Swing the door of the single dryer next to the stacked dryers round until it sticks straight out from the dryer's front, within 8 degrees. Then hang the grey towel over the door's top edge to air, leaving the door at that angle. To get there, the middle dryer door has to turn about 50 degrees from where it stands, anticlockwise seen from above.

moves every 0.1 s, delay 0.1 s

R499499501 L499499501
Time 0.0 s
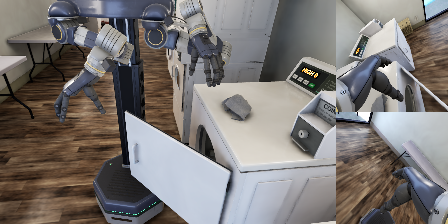C530 R436579385500600500408500462096t515488623i521606624m504606625r487607622l472604602e451552470 L528560415498600497455502589096t515512623i521394624m504394625r487393622l472396602e561557485

Re497505497
Re494512494
Re491517491
Re490516490
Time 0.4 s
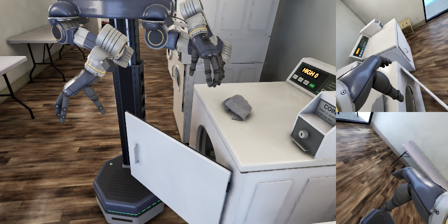C530 R436579384500600500407500462096t515488623i521606624m504606625r487607622l472604602e449554468 L528560415498600497455502589096t515512623i521394624m504394625r487393622l472396602e561557485

Re489515490
Re488515490
R500501504t500508501i500492501m500492500r500492500l500494503e491513494
R503503507499499499500t500512501i500488501m500488500r500488500l500491505
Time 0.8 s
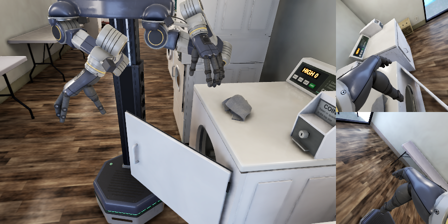C530 R436579385500600500408500462096t515488623i521605624m504606625r487606622l472604602e445561464 L528560415498600497455502589096t515512623i521394624m504394625r487393622l472396602e561556485

R507506513498497497500t500512501i500487500m500488500r500488500
R513510522496495496500t500505500i500496500m500495500r500495500l501494503
R519516530495493495500t500504500i500497500m500495500r500496500l501498501 L499499502
R524519535494492494500t500508500i500496500m500498500l500497501
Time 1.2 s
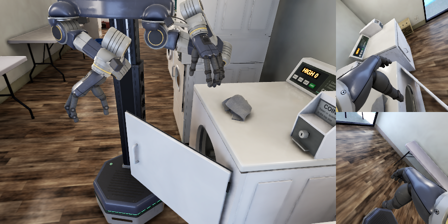C530 R441583391504600496410502457077t515501624i521592625m504593625r488594622l472594607e445568470 L528560415498600497455502589096t515512623i521394624m504394625r487393622l472396602e561557485

R525521538493491493500t500502500i500498500m500498500
R525522539493491493500m500499500
R526522539493491493500
R526522539493491493500e484526542
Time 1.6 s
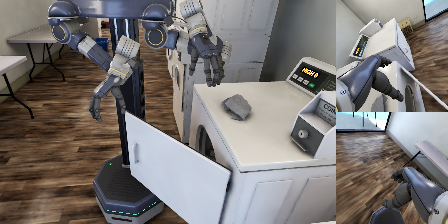C530 R453592407516598487417506444071t515504624i521590625m504591625r488591622l472592608e443582489 L528560415498600497455502589096t515512623i521394624m504394625r487393622l472396602e561557485

R526522539493490493500
R526522539493490493500e471527529
R526522538493491493500e463530515
R526522538493491493500e459529504
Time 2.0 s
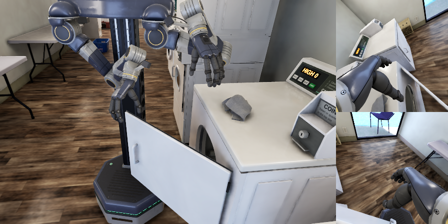C530 R465602424528594479427507432071t515504624i521590625m504591625r488591622l472592608e433594505 L528560415498600497455502589096t515512623i521394624m504394625r487393622l472396602e561556485

R525523538494491493500e459525498
R526523538494491493500e462520494
R524526534494491494500e467516491
R521530526495492495500e471512489
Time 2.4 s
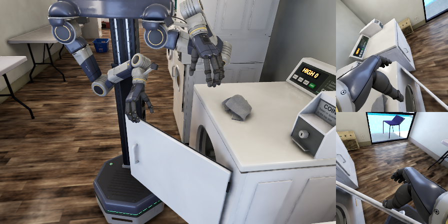C530 R478612440541587474438506422071t515504624i521590625m504591625r488591622l472592608e415606505 L528560415498600497455502589096t515512623i521394624m504394625r487393622l472396602e561556485

R517533517496494495500e476508489
R512535509497496496500e481505490
R508534503498497497500e486504491
R505531498499497498500e490503494
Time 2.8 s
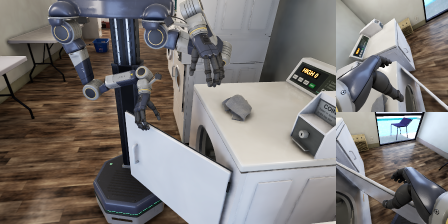C530 R485627447548583473445505417071t515504624i521590625m504591625r488591622l472592608e404610501 L528560415498600497455502589096t515512623i521394624m504394625r487393622l472396602e561557485

R503525497
R502518498
R501510499
R499503500
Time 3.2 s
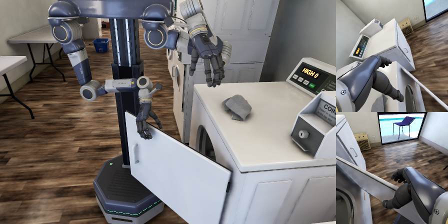C530 R487638445550582473447505416071t515504624i521590625m504591625r488591622l472592608e401611499 L528560415498600497455502589096t515512623i521394624m504394625r487393622l472396602e561557485

hold
hold
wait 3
R499498502
hold
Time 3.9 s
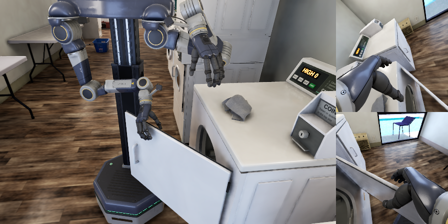C530 R486638445550582473446505416071t515504624i521590625m504591625r488591622l472592608e401611499 L528560415498600497455502589096t515512623i521394624m504394625r487393622l472396602e561557485

R500499501499499500500
hold
R499500501
R498500501t500504500i500496500m500496500r500496500l500493501 L500500502t500496501i500504501m500504500r500504500l500503502
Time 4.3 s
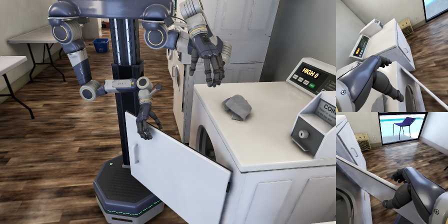C530 R487638445550582473447505415071t515504624i521590625m504591625r488591622l472592608e400611499 L528560415498600497455502589096t515512623i521394624m504394625r487393622l472396602e561557485

R496500498500500499500t500505500i500495500m500495500r500495500 L503501503500500498500t500489501i500512501m500512500r500512500l500509505
R492500495500499499500t500505500i500495500m500495500r500495500 L507504505501499496500t500489501i500514501m500512500r500512500
R486500490499497500500t500504500i500496500m500495500r500495500 L515509508504498494500t500488500i500511500m500512500r500512500l501509504
R480500485498495500500t500505500m500499500 L524514512505497491500t500488500i500511500m500512500r500512500l501510503
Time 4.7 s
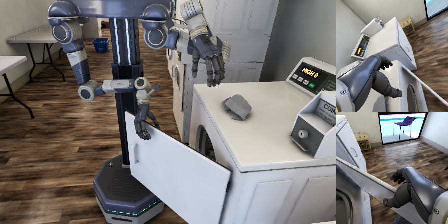C530 R484638444551582474448505414061t515509624i521585625m504585625r488586622l472585609e398611499 L531561417502600498454503589079t515501624i521408626m504406625r488405622l472404607e560557487

R473500479498493500500t501516499i500492500m500496500 L531518515506497487500t500488500i500510500m500512500r500512500l500510502
R467499473497492501500t499506500i500498500m500498500r500495500l500496500 L536520517508496485500t500495500i500502500m500501500r500506500e496502529
R462498469497491501500t499513499i500495500m500496500r500495500l500495500 L537522517509496485500t501483498i500508499m500504499r500504500l500504500e494504528
R461498467497490500500t498494500i500503500m500501500r500501500l500501500 L538522517508496484500t500499500i500501500m500501500e487527517
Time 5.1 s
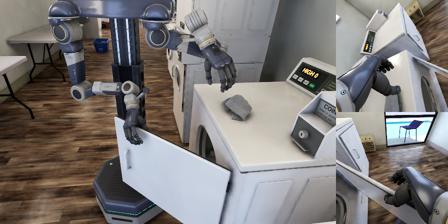C530 R473638433553582477458501409048t516517624i521579625m504582625r488581622l472582609e388612501 L547570423521597510450502587058t515489624i521417626m504415625r488417622l472415609e559559497

R462499466497491500500 L539523517508496484500t501486498i500509499m500507499e477554503
R464499465497491500500i500504500 L539524516508496484500t499505500i500499500m500502500e465567495
R466499463497490500500t500497500 L537526515507496485500e451571492
R467499462497491500500 L533528515507496487500t499508501e439568490
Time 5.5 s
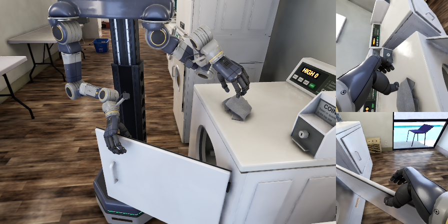C530 R457637418556581482472498404055t515512624i521582625m504582625r488583622l472585609e378612505 L565580431542588523446504584045t515481624i521422625m504420625r488419622l473417609e549578500

R467500461497492500500 L527531514506497490500e433558488
R467499460497491500500t498502500 L522534512504498492500e433546489
R470499459497491500500 L517534509503499494500e439534490
R473499458496491500500t499502500 L513531507502499496500e448522491
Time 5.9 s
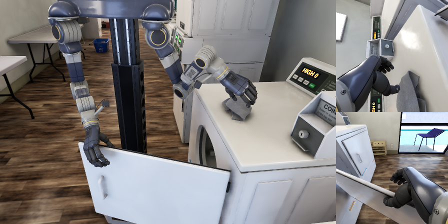C530 R443637400559580487485494401057t516510625i521582625m504583625r488583622l472585609e383612505 L577594436552580531443505582052t515487624i521420625m504420625r488419622l473417609e522604496

R476499457496491500500 L509524505e464512494
R477498456497492500500 L505515504500500499500e478506497
R479498458497492500500 L502506502e490503498
R482498461497493500500 L500501501
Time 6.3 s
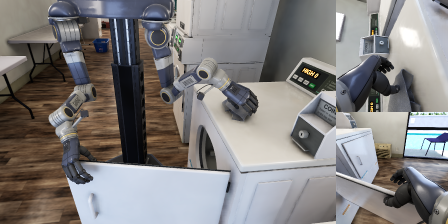C530 R433637380561579491498490401056t515511625i521582625m504583625r488583622l472585609e396611491 L581603438554578533443505582052t515487624i521420625m504420625r488419622l473417609e506610493

R486499467498494500500
R489499475498495501500t500499500
R492499484498497501500
R496499491
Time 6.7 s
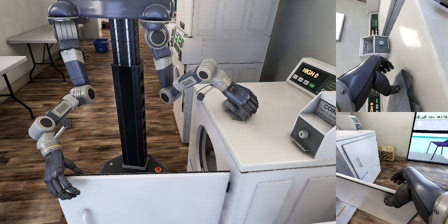C530 R427637367561579494506487401056t515512624i521582625m504583625r488583622l472585609e400605474 L581603438554578533443506582052t515487624i521420625m504420625r488419622l473417609e505610493

R498499497
R499499500500500500500
hold
hold
hold
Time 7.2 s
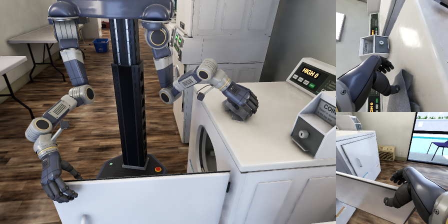C530 R426637365561579494507487401056t515511624i521582625m504583625r488583622l472585609e400604470 L581603438554578532443506582052t515487624i521420625m504420625r488419622l473417609e505610493

hold
L498499502
L498498502
hold
hold
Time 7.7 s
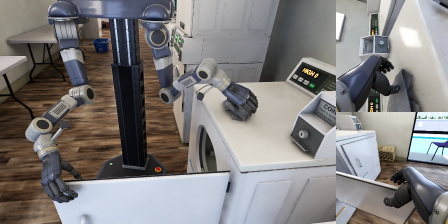C530 R426637365561579494507487401056t515511624i521582625m504583625r488583622l472585609e400604471 L581603438554578532443506582052t515487624i521420625m504420625r488419622l473417609e505610493

hold
L500500501
R499500501 L502501500
L503503499
L502504499e498500496
L500504500e494501495
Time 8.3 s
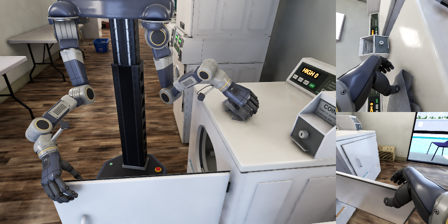C530 R426637365561579494507487401056t515511624i521582625m504583625r488583622l472585609e400604471 L582604437554578532443506582052t515487624i521420625m504420625r488419622l473417609e505610493

L499504501e493502496
L499504502e492502497
L499505502e492501497
L499505501t501500500e493501497
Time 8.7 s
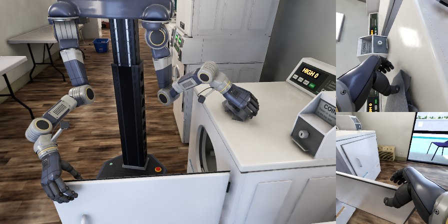C530 R426637365561579494507487401056t515511624i521582625m504583625r488583622l472585609e400604471 L582606437554578533443505582052t514487624i521420625m504420625r488419622l473417609e502611491

L499506501e493501497
L500506501e493501497
L500505501e493501497
L499505501t502499500e493501498
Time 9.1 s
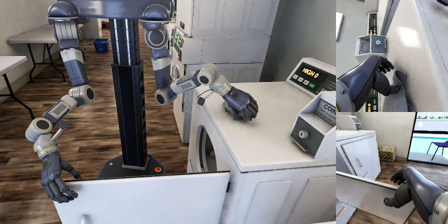C530 R426637365561579494507487401056t515511624i521582625m504583625r488583622l472585609e400604471 L582609437554578533443505582052t514487624i521420625m504420625r488419622l473417609e499612490

L499506501500500500500e493501498
L500507501t504499500e493500498
L500498501e503500501
Lt507499500
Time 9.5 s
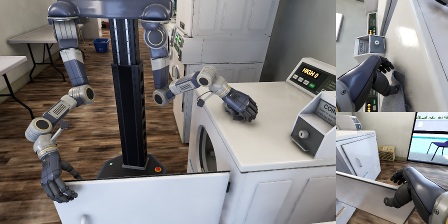C530 R426637365561579494507487401056t515511624i521582625m504583625r488583622l472585609e400604471 L582610437554577533443505582052t511487624i521420625m504420625r488419622l473417609e497612489

Lt507500501
Lt506499501
Lt506499501
L499501501
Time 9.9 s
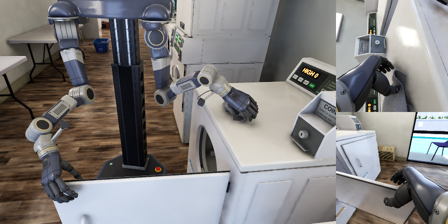C530 R426637365561579494507487401056t515511624i521582625m504583625r488583622l472585609e400604471 L582609437554577533443505582052t514487624i521420625m504420625r488419622l473417609e498612490

L500503501t502495500i500505500m500504500r500505500l500504500
L500505501t501495500
L499506501i500505500m500504500r500505500l500504500
Lt503495500i500505500m500504500r500505500l500504500
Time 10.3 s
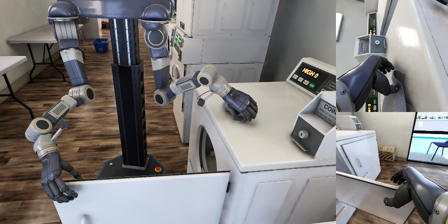C530 R426637365561579494507487401056t515511624i521582625m504583625r488583622l472585609e400604471 L582610437554577533443505582047t512485624i521424625m504423625r488423622l473420609e498612490

Lt504495500i500505500m500504500r500505500l500504500
Lt505495500i500505500m500504500r500505500l500505500
Lt505495500i500505500m500504500r500505500l500505500
Lt505495500i500505500m500504500r500505500l500505500
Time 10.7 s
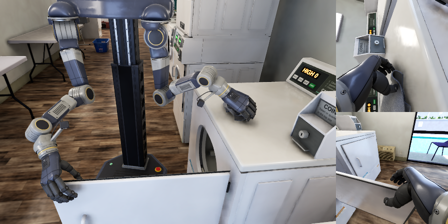C530 R426637365561579494507487401056t515511624i521582625m504583625r488583622l472585609e400604471 L582610437554577533443505582039t510482624i521430625m504428625r488429622l472425609e497612490

Lt505495500i500505500m500504500r500505500l500505500
Lt505494500i500505500m500504500r500505500l500505500
Li500505500m500504500r500505500l500505500
Lt505494500i500505500m500504500r500505500l500505500
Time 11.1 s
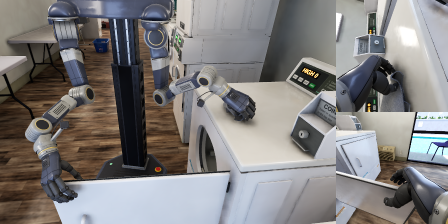C530 R426637365561579494507487401056t515511624i521582625m504583625r488583622l472585609e400604471 L582610437554577533443505582030t510480624i521436625m504433625r488435622l472432609e497612490

Lt505494500i500505500m500504500r500505500l500505500
Li500505500m500504501r500505500l500506500
Lt506494501i500506500m500504501r500505500l500506500
Lt505494501i500506500m500505500r500505500l500506500
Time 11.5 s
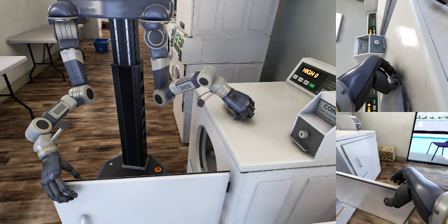C530 R426637365561579494507487401056t515511624i521582625m504583625r488583622l472585609e400604471 L582610437554577533443505582021t510476624i521442626m504438625r488442622l472439609e497612490

Lt505493500i500506499m500506499r500505500l501506500
Lt505491500i500507499m500506500r500506500l501506500
Lt505490500i500506499m500505500r500506500l500506500
Lt505496500i500506499m500505500
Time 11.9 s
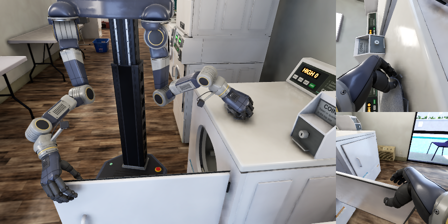C530 R426637365561579494507487401056t515511624i521582625m504583625r488583622l472585609e400604471 L582610437554577533443505582012t510473625i521448626m504444625r487448622l473447610e497612490

Lm500506499
Lt505498499m500506499
Lt505492499i499501500m500501499r500501500
Lt506478494i499507497m500503497
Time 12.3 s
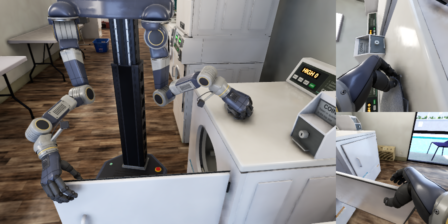C530 R426637365561579494507487401056t515511624i521582625m504583625r488583622l472585609e400604471 L582610437554577533443505582007t510472625i521451625m504449626r488452622l472451609e497612490

Lt508465487i498515493m501507495
Lt510458481i498520490m501510495
hold
Lm500512494
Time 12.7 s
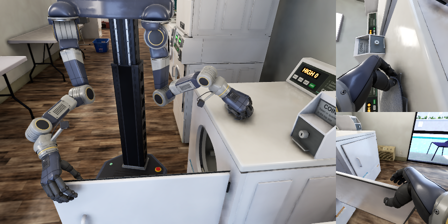C530 R426637365561579494507487401056t515511624i521582625m504583625r488583622l472585609e400604471 L582610437554577533443505582003t510467624i521452625m504448625r488453622l472451609e497612490

Lt509460480i498520490m501513494
L500499501
L500494501t510459480i498521489m502514494e503499497
L499484500e508499494
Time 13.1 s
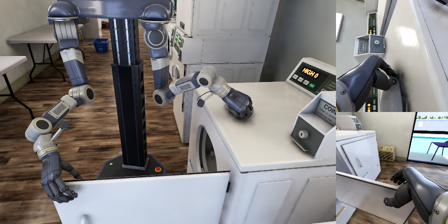C530 R426637365561579494507487401056t515511624i521582625m504583625r488583622l472585609e400604471 L582610437554577533443505582002t511467624i521452625m507447626r488453622l472451609e497612490

L498472500499501500500e516498491
L497464500498502500500e524496490
L497461501
L497461501499501500500
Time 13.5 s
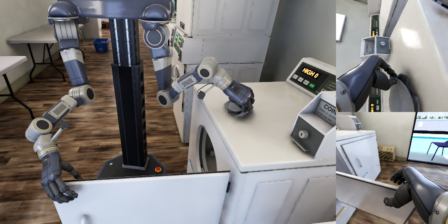C530 R426637365561579494507487401056t515511624i521582625m504583625r488583622l472585609e400604471 L582600437554578531444506583001t511466625i521452625m509448626r488453622l472451609e503611486

L497461500498502500500
L495460499498502500500
L492459498498502499500
L489458495498503499500
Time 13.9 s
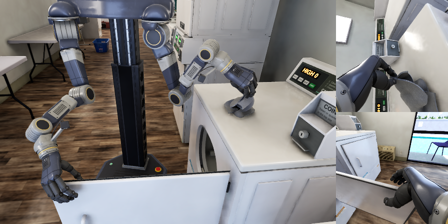C530 R426637365561579494507487401056t515511624i521582625m504583625r488583622l472585609e400604471 L580582436555579528446508584001t511466625i521452625m509447626r488453622l472451609e518606482

L485457493497504500500e537474482
L483462492497504500500e532475482
L483470493497503499500e524478486
L484474492497503499500e533472504
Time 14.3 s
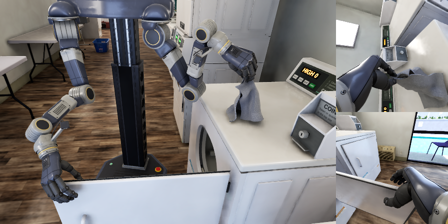C530 R426637365561579494507487401056t515511624i521582625m504583625r488583622l472585609e400604471 L575565433558579521451512586001t511466625i521452625m509447627r488453622l472451609e533596474

L484475491497504499500e551452535
L481473492497504499500e556432545
L476469491496505500500e544423530
L472467488496506500500e530429512
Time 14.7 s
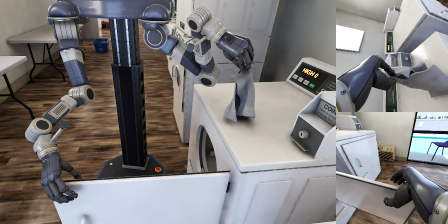C530 R426637365561579494507487401056t515511624i521582625m504583625r488583622l472585609e400604471 L567553428560578515456517588002t511466625i521452625m509447627r488453622l472451609e553575484

L473468487496505500500e518440499
L479475490496504500500e509458496
L487483494e505475497
L494490498499502501500e502488498
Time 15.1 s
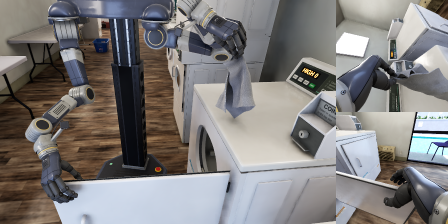C530 R426637365561579494507487401056t515511624i521582625m504583625r488583622l472585609e400604471 L557541422562578506463522590002t511466625i521452625m509447627r488453622l472451609e562549486

hold
hold
hold
hold
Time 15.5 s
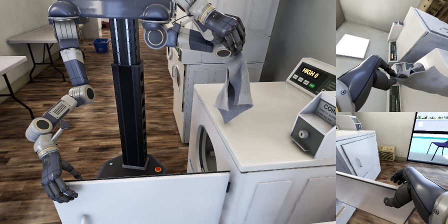C530 R426637365561579494507487401056t515511624i521582625m504583625r488583622l472585609e400604471 L556538421561579505464523590002t511466625i521452625m509447627r488453622l472451609e563546485

hold
hold
hold
hold
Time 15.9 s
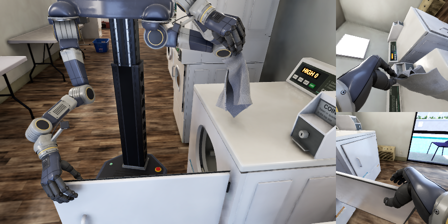C530 R426637365561579494507487401056t515511624i521582625m504583625r488583622l472585609e400604471 L555538421561579505464523590002t511466625i521452625m509447627r488453622l472451609e563546485

hold
hold
hold
hold
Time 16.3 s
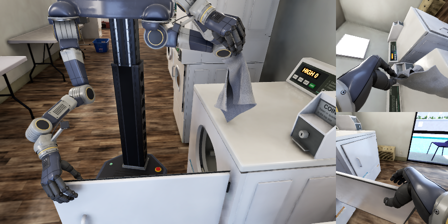C530 R426637365561579494507487401056t515511624i521582625m504583625r488583622l472585609e400604471 L555538421561579505464523590002t511466625i521452625m509447627r488453622l472451609e563546485

hold
hold
hold
hold
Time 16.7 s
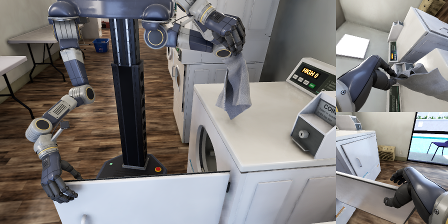C530 R426637365561579494507487401056t515511624i521582625m504583625r488583622l472585609e400604471 L555538421561579505464523590002t511466625i521452625m509447627r488453622l472451609e563546485

hold
hold
hold
hold
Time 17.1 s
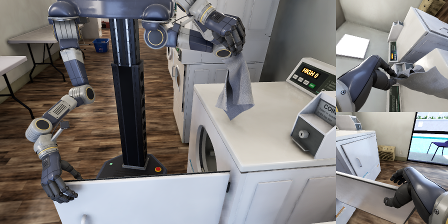C530 R426637365561579494507487401056t515511624i521582625m504583625r488583622l472585609e400604471 L555538421561579505464523590002t511466625i521452625m509447627r488453622l472451609e563546485

hold
hold
hold
hold
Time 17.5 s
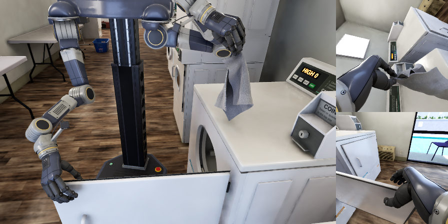C530 R426637365561579494507487401056t515511624i521582625m504583625r488583622l472585609e400604471 L555538421561579505464523590002t511466625i521452625m509447627r488453622l472451609e563546485

hold
hold
hold
hold
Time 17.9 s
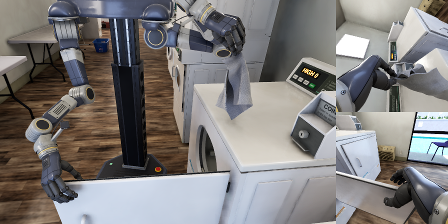C530 R426637365561579494507487401056t515511624i521582625m504583625r488583622l472585609e400604471 L555538421561579505464523590002t511466625i521452625m509447627r488453622l472451609e563546485

hold
hold
hold
hold
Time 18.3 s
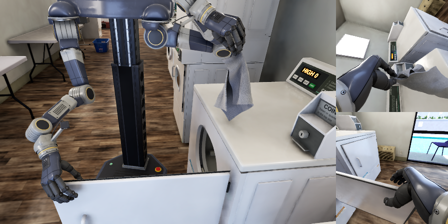C530 R426637365561579494507487401056t515511624i521582625m504583625r488583622l472585609e400604471 L555538421561579505464523590002t511466625i521452625m509447627r488453622l472451609e563546485

hold
hold
hold
hold
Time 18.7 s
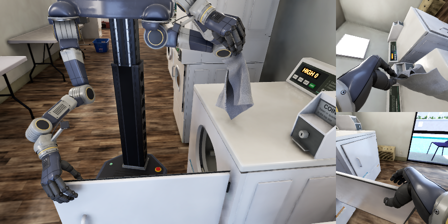C530 R426637365561579494507487401056t515511624i521582625m504583625r488583622l472585609e400604471 L555538421561579505464523590002t511466625i521452625m509447627r488453622l472451609e563546485

hold
hold
hold
hold
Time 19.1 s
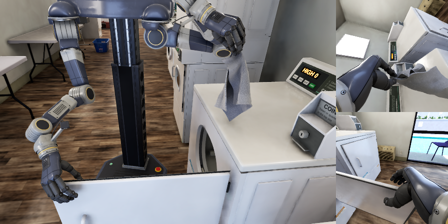C530 R426637365561579494507487401056t515511624i521582625m504583625r488583622l472585609e400604471 L555538421561579505464523590002t511466625i521452625m509447627r488453622l472451609e563546485

hold
hold
hold
hold
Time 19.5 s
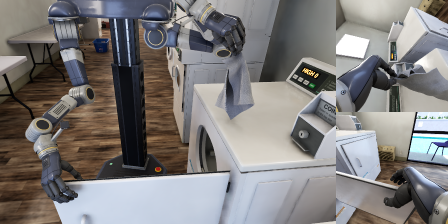C530 R426637365561579494507487401056t515511624i521582625m504583625r488583622l472585609e400604471 L555538421561579505464523590002t511466625i521452625m509447627r488453622l472451609e563546485

hold
hold
hold
hold
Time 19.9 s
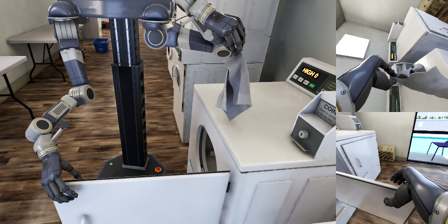C530 R426637365561579494507487401056t515511624i521582625m504583625r488583622l472585609e400604471 L555538421561579505464523590002t511466625i521452625m509447627r488453622l472451609e563546485

hold
hold
hold
hold
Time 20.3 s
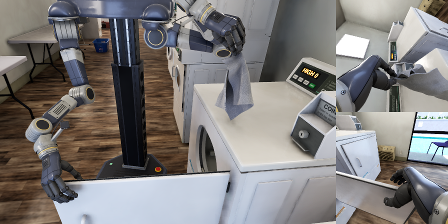C530 R426637365561579494507487401056t515511624i521582625m504583625r488583622l472585609e400604471 L555538421561579505464523590002t511466625i521452625m509447627r488453622l472451609e563546485

hold
hold
hold
hold
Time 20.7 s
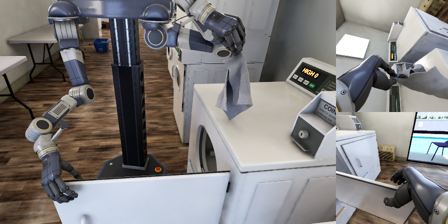C530 R426637365561579494507487401056t515511624i521582625m504583625r488583622l472585609e400604471 L555538421561579505464523590002t511466625i521452625m509447627r488453622l472451609e563546485

hold
hold
hold
hold
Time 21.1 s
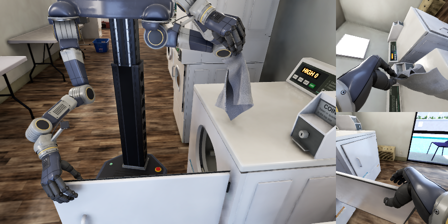C530 R426637365561579494507487401056t515511624i521582625m504583625r488583622l472585609e400604471 L555538421561579505464523590002t511466625i521452625m509447627r488453622l472451609e563546485

hold
hold
hold
hold
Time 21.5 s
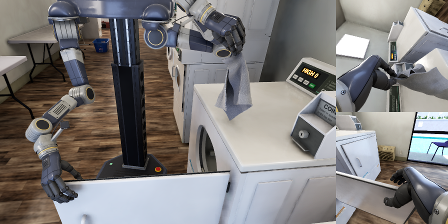C530 R426637365561579494507487401056t515511624i521582625m504583625r488583622l472585609e400604471 L555538421561579505464523590002t511466625i521452625m509447627r488453622l472451609e563546485

hold
hold
hold
hold
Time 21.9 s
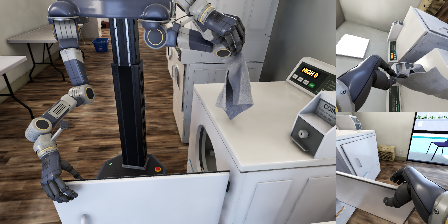C530 R426637365561579494507487401056t515511624i521582625m504583625r488583622l472585609e400604471 L555538421561579505464523590002t511466625i521452625m509447627r488453622l472451609e563546485

hold
hold
hold
hold
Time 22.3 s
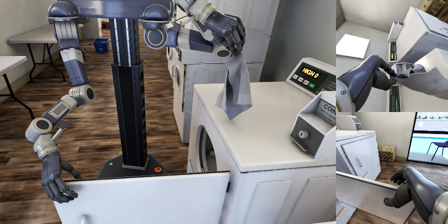C530 R426637365561579494507487401056t515511624i521582625m504583625r488583622l472585609e400604471 L555538421561579505464523590002t511466625i521452625m509447627r488453622l472451609e563546485

hold
hold
hold
hold
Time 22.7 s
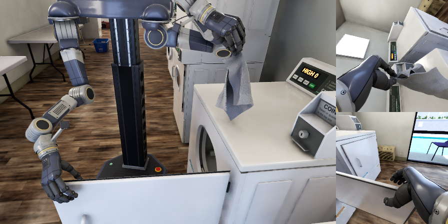C530 R426637365561579494507487401056t515511624i521582625m504583625r488583622l472585609e400604471 L555538421561579505464523590002t511466625i521452625m509447627r488453622l472451609e563546485

hold
hold
hold
hold
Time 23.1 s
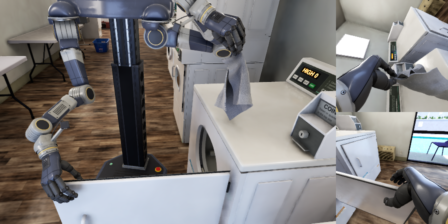C530 R426637365561579494507487401056t515511624i521582625m504583625r488583622l472585609e400604471 L555538421561579505464523590002t511466625i521452625m509447627r488453622l472451609e563546485

hold
hold
hold
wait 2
L495503500
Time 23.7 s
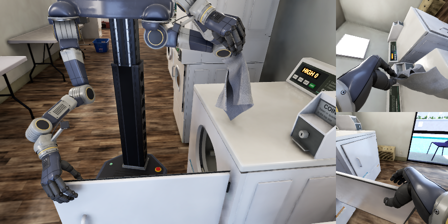C530 R426637365561579494507487401056t515511624i521582625m504583625r488583622l472585609e400604471 L555538421561579505464523590002t511466625i521452625m509447627r488453622l472451609e563546485

L489508499499502500500
L481515497499504500500e499504497
L474522495500505500500e500502496
L466528493500506500500e501493495
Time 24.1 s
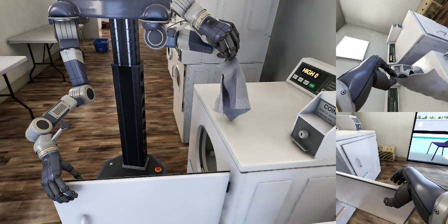C530 R426637365561579494507487401056t515511624i521582625m504583625r488583622l472585609e400604471 L550544420561579502467523592002t511466624i521452625m509447627r488453622l472451609e562548484

L462532492499507500500e501484495
L460534492500507501500e502474491
L460535492500508501500e499469482
L460535492499508501500e495466472
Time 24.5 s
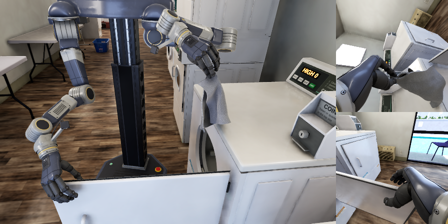C530 R426637365561579494507487401056t515511624i521582625m504583625r488583622l472585609e400604471 L533558415561579495477523594002t512466624i521452625m509447627r488453622l472451609e563541481

L461535492499507501500e490468459
L461534492500507501500e484470449
L460535492500508502500e477477444
L461535492500507502500e473497442
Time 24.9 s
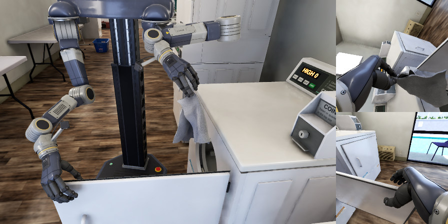C530 R426637365561579494507487401056t515511624i521582625m504583625r488583622l472585609e400604471 L516574411560579488488524596002t512466624i521452625m509447627r488453622l472451609e559526464

L462534491500507501500e471519445
L463533487500507501500e470527452
Re500500499 L466531481500505501500e471524461
L473526472e474518471
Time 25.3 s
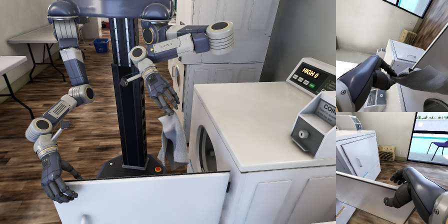C530 R426637365561579494507487401056t515511624i521582625m504583625r488583622l472585609e400603471 L500589405557580482498524597002t512466624i521451625m509447627r488453622l472451609e546531440

L481520463e483514482
L490512458499499500500e487506488
L496508456499498500500e490503491
L500506455499497501500e491503492
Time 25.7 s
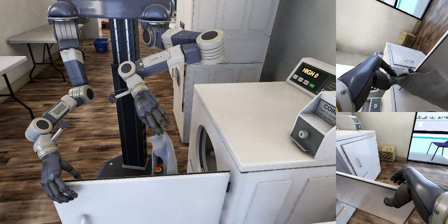C530 R426637365561579494507487401056t515511624i521582625m504583625r488583622l472585609e400604471 L493598388557580482497524597002t512466624i521451625m509447627r488453622l472451609e537537430

L501508456500497501500e491504493
L502510458500497500500e490514493
L503513460499497500500e489518493
L504517463499498500500e487514492
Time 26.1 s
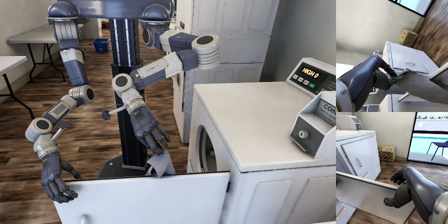C530 R426637365561579494507487401056t515511624i521582625m504583625r488583622l472585609e400604471 L494603368558580485492524597002t512466624i521452625m509447627r488453622l472451609e533540426

L505519465500498500500e486513492
L504522470e488514494
L503524474500499501500e487514494
L503527478501500501500e486515494
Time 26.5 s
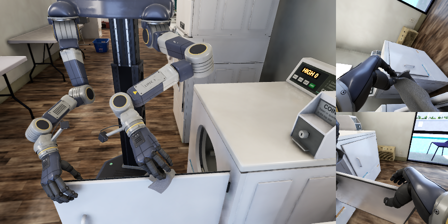C530 R426637365561579494507487401056t515511624i521582625m504583625r488583622l472585609e400604471 L495612354558580487489524597002t512466624i521452625m509447627r488453622l472451609e527546423

L503528481e486516495
L502528486501500500500
L501529491501500500500
L500529497501500500500
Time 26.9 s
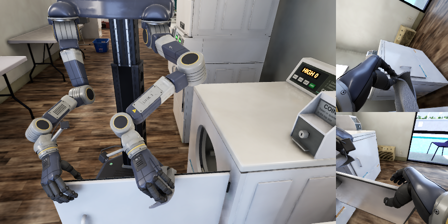C530 R426637365561579494507487401056t515511624i521582625m504583625r488583622l472585609e400604471 L496625346558581489488521597002t512466625i521452625m509447627r488453622l472451609e521553421

L500527501501500501500
L500521502501501500500e492510500
L499514503501501500500
L499507502
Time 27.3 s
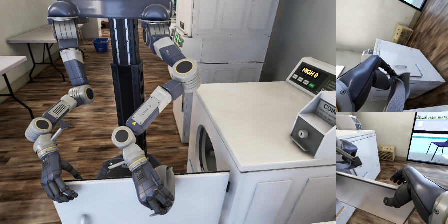C530 R426637365561579494507487401056t515511624i521582625m504583625r488583622l472585609e400604471 L497636345558581490489519597002t512466625i521452625m509447627r488453622l472451609e517560421

hold
hold
hold
hold
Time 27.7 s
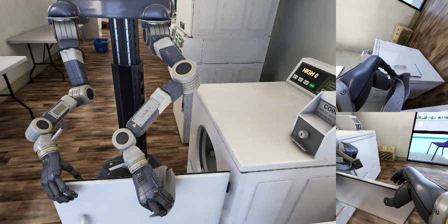C530 R426637365561579494507487401056t515511624i521582625m504583625r488583622l472585609e400604471 L496638346558581491489519598002t512466625i521452625m509447627r488453622l472451609e516561421

hold
hold
hold
hold
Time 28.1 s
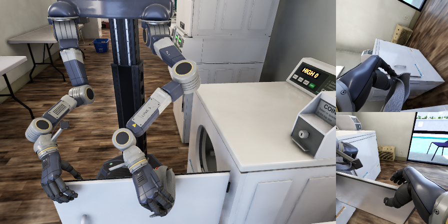C530 R426637365561579494507487401056t515511624i521582625m504583625r488583622l472585609e400604471 L496638346558581491489519598002t512466625i521452625m509447627r488453622l472451609e516561421

hold
hold
hold
hold
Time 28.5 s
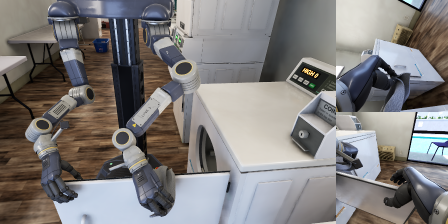C530 R426637365561579494507487401056t515511624i521582625m504583625r488583622l472585609e400604471 L496638346558581491489519598002t512466625i521452625m509447627r488453622l472451609e516561421

hold
hold
hold
hold
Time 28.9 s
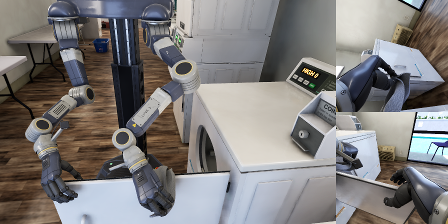C530 R426637365561579494507487401056t515511624i521582625m504583625r488583622l472585609e400604471 L496638346558581491489519598002t512466625i521452625m509447627r488453622l472451609e516561421

hold
L500502498501500500500
L500505495503500501500
L500506494504500501500
L500505494503500501500
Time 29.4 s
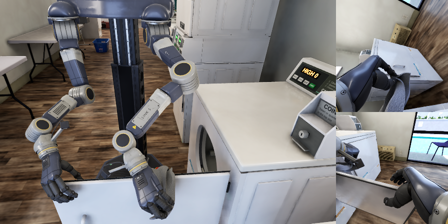C530 R426637365561579494507487401056t515511624i521582625m504583625r488583622l472585609e400604471 L497639344557582493489516598002t512466625i521452625m509447627r488453622l472451609e515561421

hold
L499500500
hold
L500499501
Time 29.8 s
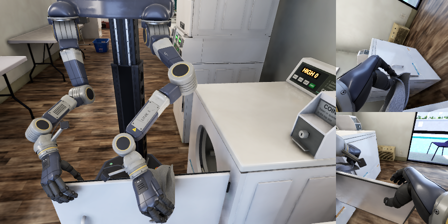C530 R426637365561579494507487401056t515511624i521582625m504583625r488583622l472585609e400604471 L497641343556582495488514598002t512466625i521452625m509447627r488453622l472451609e514562420

hold
hold
hold
hold
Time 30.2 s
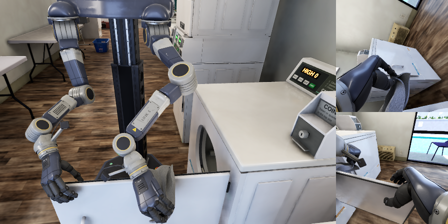C530 R426637365561579494507487401056t515511624i521582625m504583625r488583622l472585609e400604471 L497641343556582495488514598002t512466625i521452625m509447627r488453622l472451609e514562420

hold
hold
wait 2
R497494501 Lt507465484i498516492m496512494r499496501l499497501
R494488500 Lt504489496i500492502m496496499r498482503l496485503
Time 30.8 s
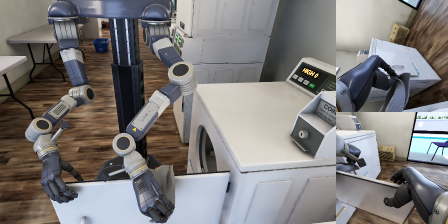C530 R426637365561579494507487401056t515511624i521582625m504583625r488583622l472585609e400604471 L497641343556582495488514598002t512466625i521452625m509447627r488453622l472451609e514562420

R489479499 Lt503518501i500469502m498474500r499465501l498467501
R484470500 L499498501t504531501i500466501m498466499r499464499l502466498
R477465504 L499494500t502535500i499473498m498473498r502477497l503480498
R472464508 L500488499501500500500t501517499i500485498m498487498r502490498l503491498
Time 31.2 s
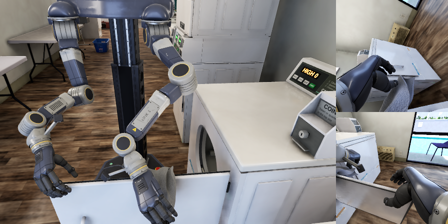C530 R422628365561579494507487401056t515511624i521582625m504583625r488583622l472585609e399604469 L497641343556582495488514598040t514480626i521425628m506424627r486421624l469420611e514562420

R467469516500499500500 L500479498t500504499l502495498
R464474522 L500471497l501496499e504484496
R465478523 L501465497500500499500r500499500e505481496
R470482521 L501462500e508480498
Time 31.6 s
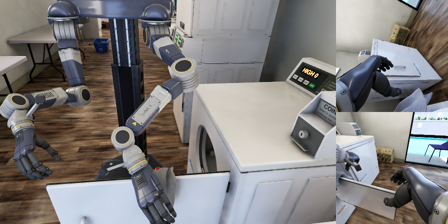C530 R408615371561579494507487401056t515511624i521582625m504583625r488583622l472585609e396604469 L497632341556582496488513598070t515496625i521411626m504411625r488411622l473411609e516557420

R479488515 L502461511499500500500e517478503
R488492509 L504461522498500500500e523477507
R495496504 L505463530498500499500
L505465535497500499500
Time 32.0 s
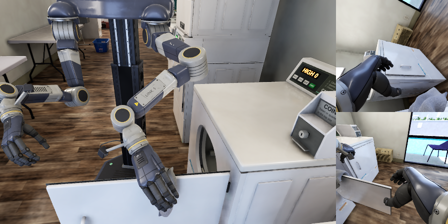C530 R398609377561579494508487401056t515511624i521582625m504583625r488583622l472585609e393605469 L498615345557582494489515598070t515496625i521411626m504411625r488410622l472409608e523547421

L505466537497500500500
L505467538498499500500e521481514
Re501498499 L505467538498499499500e517479513
L504467537497499499500e517480514
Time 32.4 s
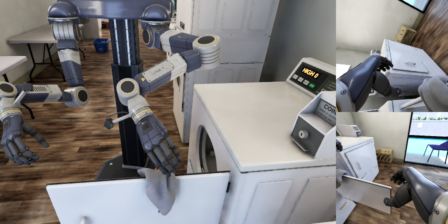C530 R398609377561579494508487401056t515511624i521582625m504583625r488583622l472585609e393605469 L500600361557581490489519598070t515496625i521411626m504411625r488410622l472409608e534539427

L503471533
L503476527498500500500
L502484519
L501490511
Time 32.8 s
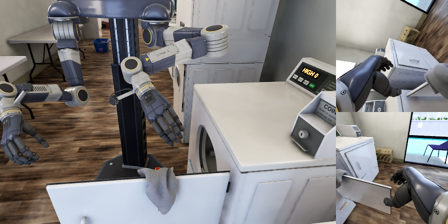C530 R398609377561579494508487401056t515511624i521582625m504583625r488583622l472585609e394604469 L502588374558581487489523597070t515496625i521411626m504411625r488410622l472409608e541532434

L500495505
R499499501
hold
hold
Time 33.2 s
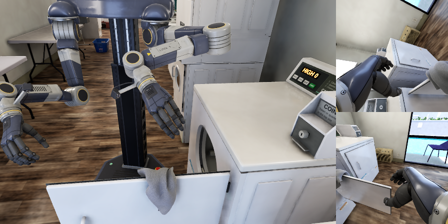C530 R398609377561579495508487401056t515511624i521582625m504583625r488583622l472585609e394604469 L503585377558581487489523597070t515496625i521411626m504411625r488410622l472409608e542531435

hold
hold
hold
hold
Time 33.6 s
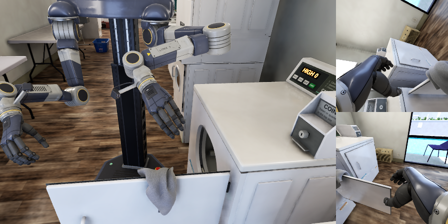C530 R398609377561579494508487401056t515511624i521582625m504583625r488583622l472585609e394604469 L503585377558581487489523597070t515496625i521411626m504411625r488410622l472409608e542531435

hold
hold
hold
hold
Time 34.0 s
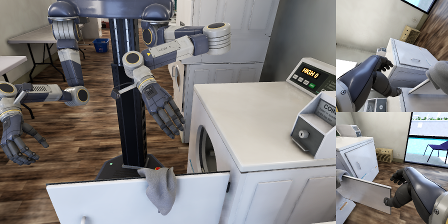C530 R398609377561579494508487401056t515511624i521582625m504583625r488583622l472585609e394604469 L503585377558581487489523597070t515496625i521411626m504411625r488410622l472409608e542531435

hold
hold
hold
hold
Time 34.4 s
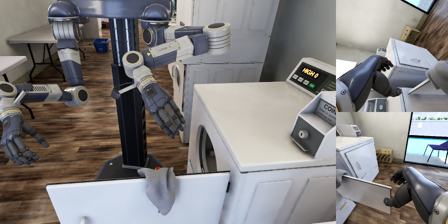C530 R398609377561579494508487401056t515511624i521582625m504583625r488583622l472585609e394604469 L503585377558581487489523597070t515496625i521411626m504411625r488410622l472409608e542531435

hold
hold
hold
hold
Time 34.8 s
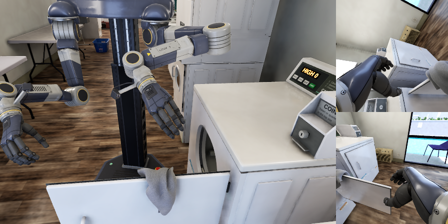C530 R398609377561579494508487401056t515511624i521582625m504583625r488583622l472585609e394604469 L503585377558581487489523597070t515496625i521411626m504411625r488410622l472409608e542531435

done
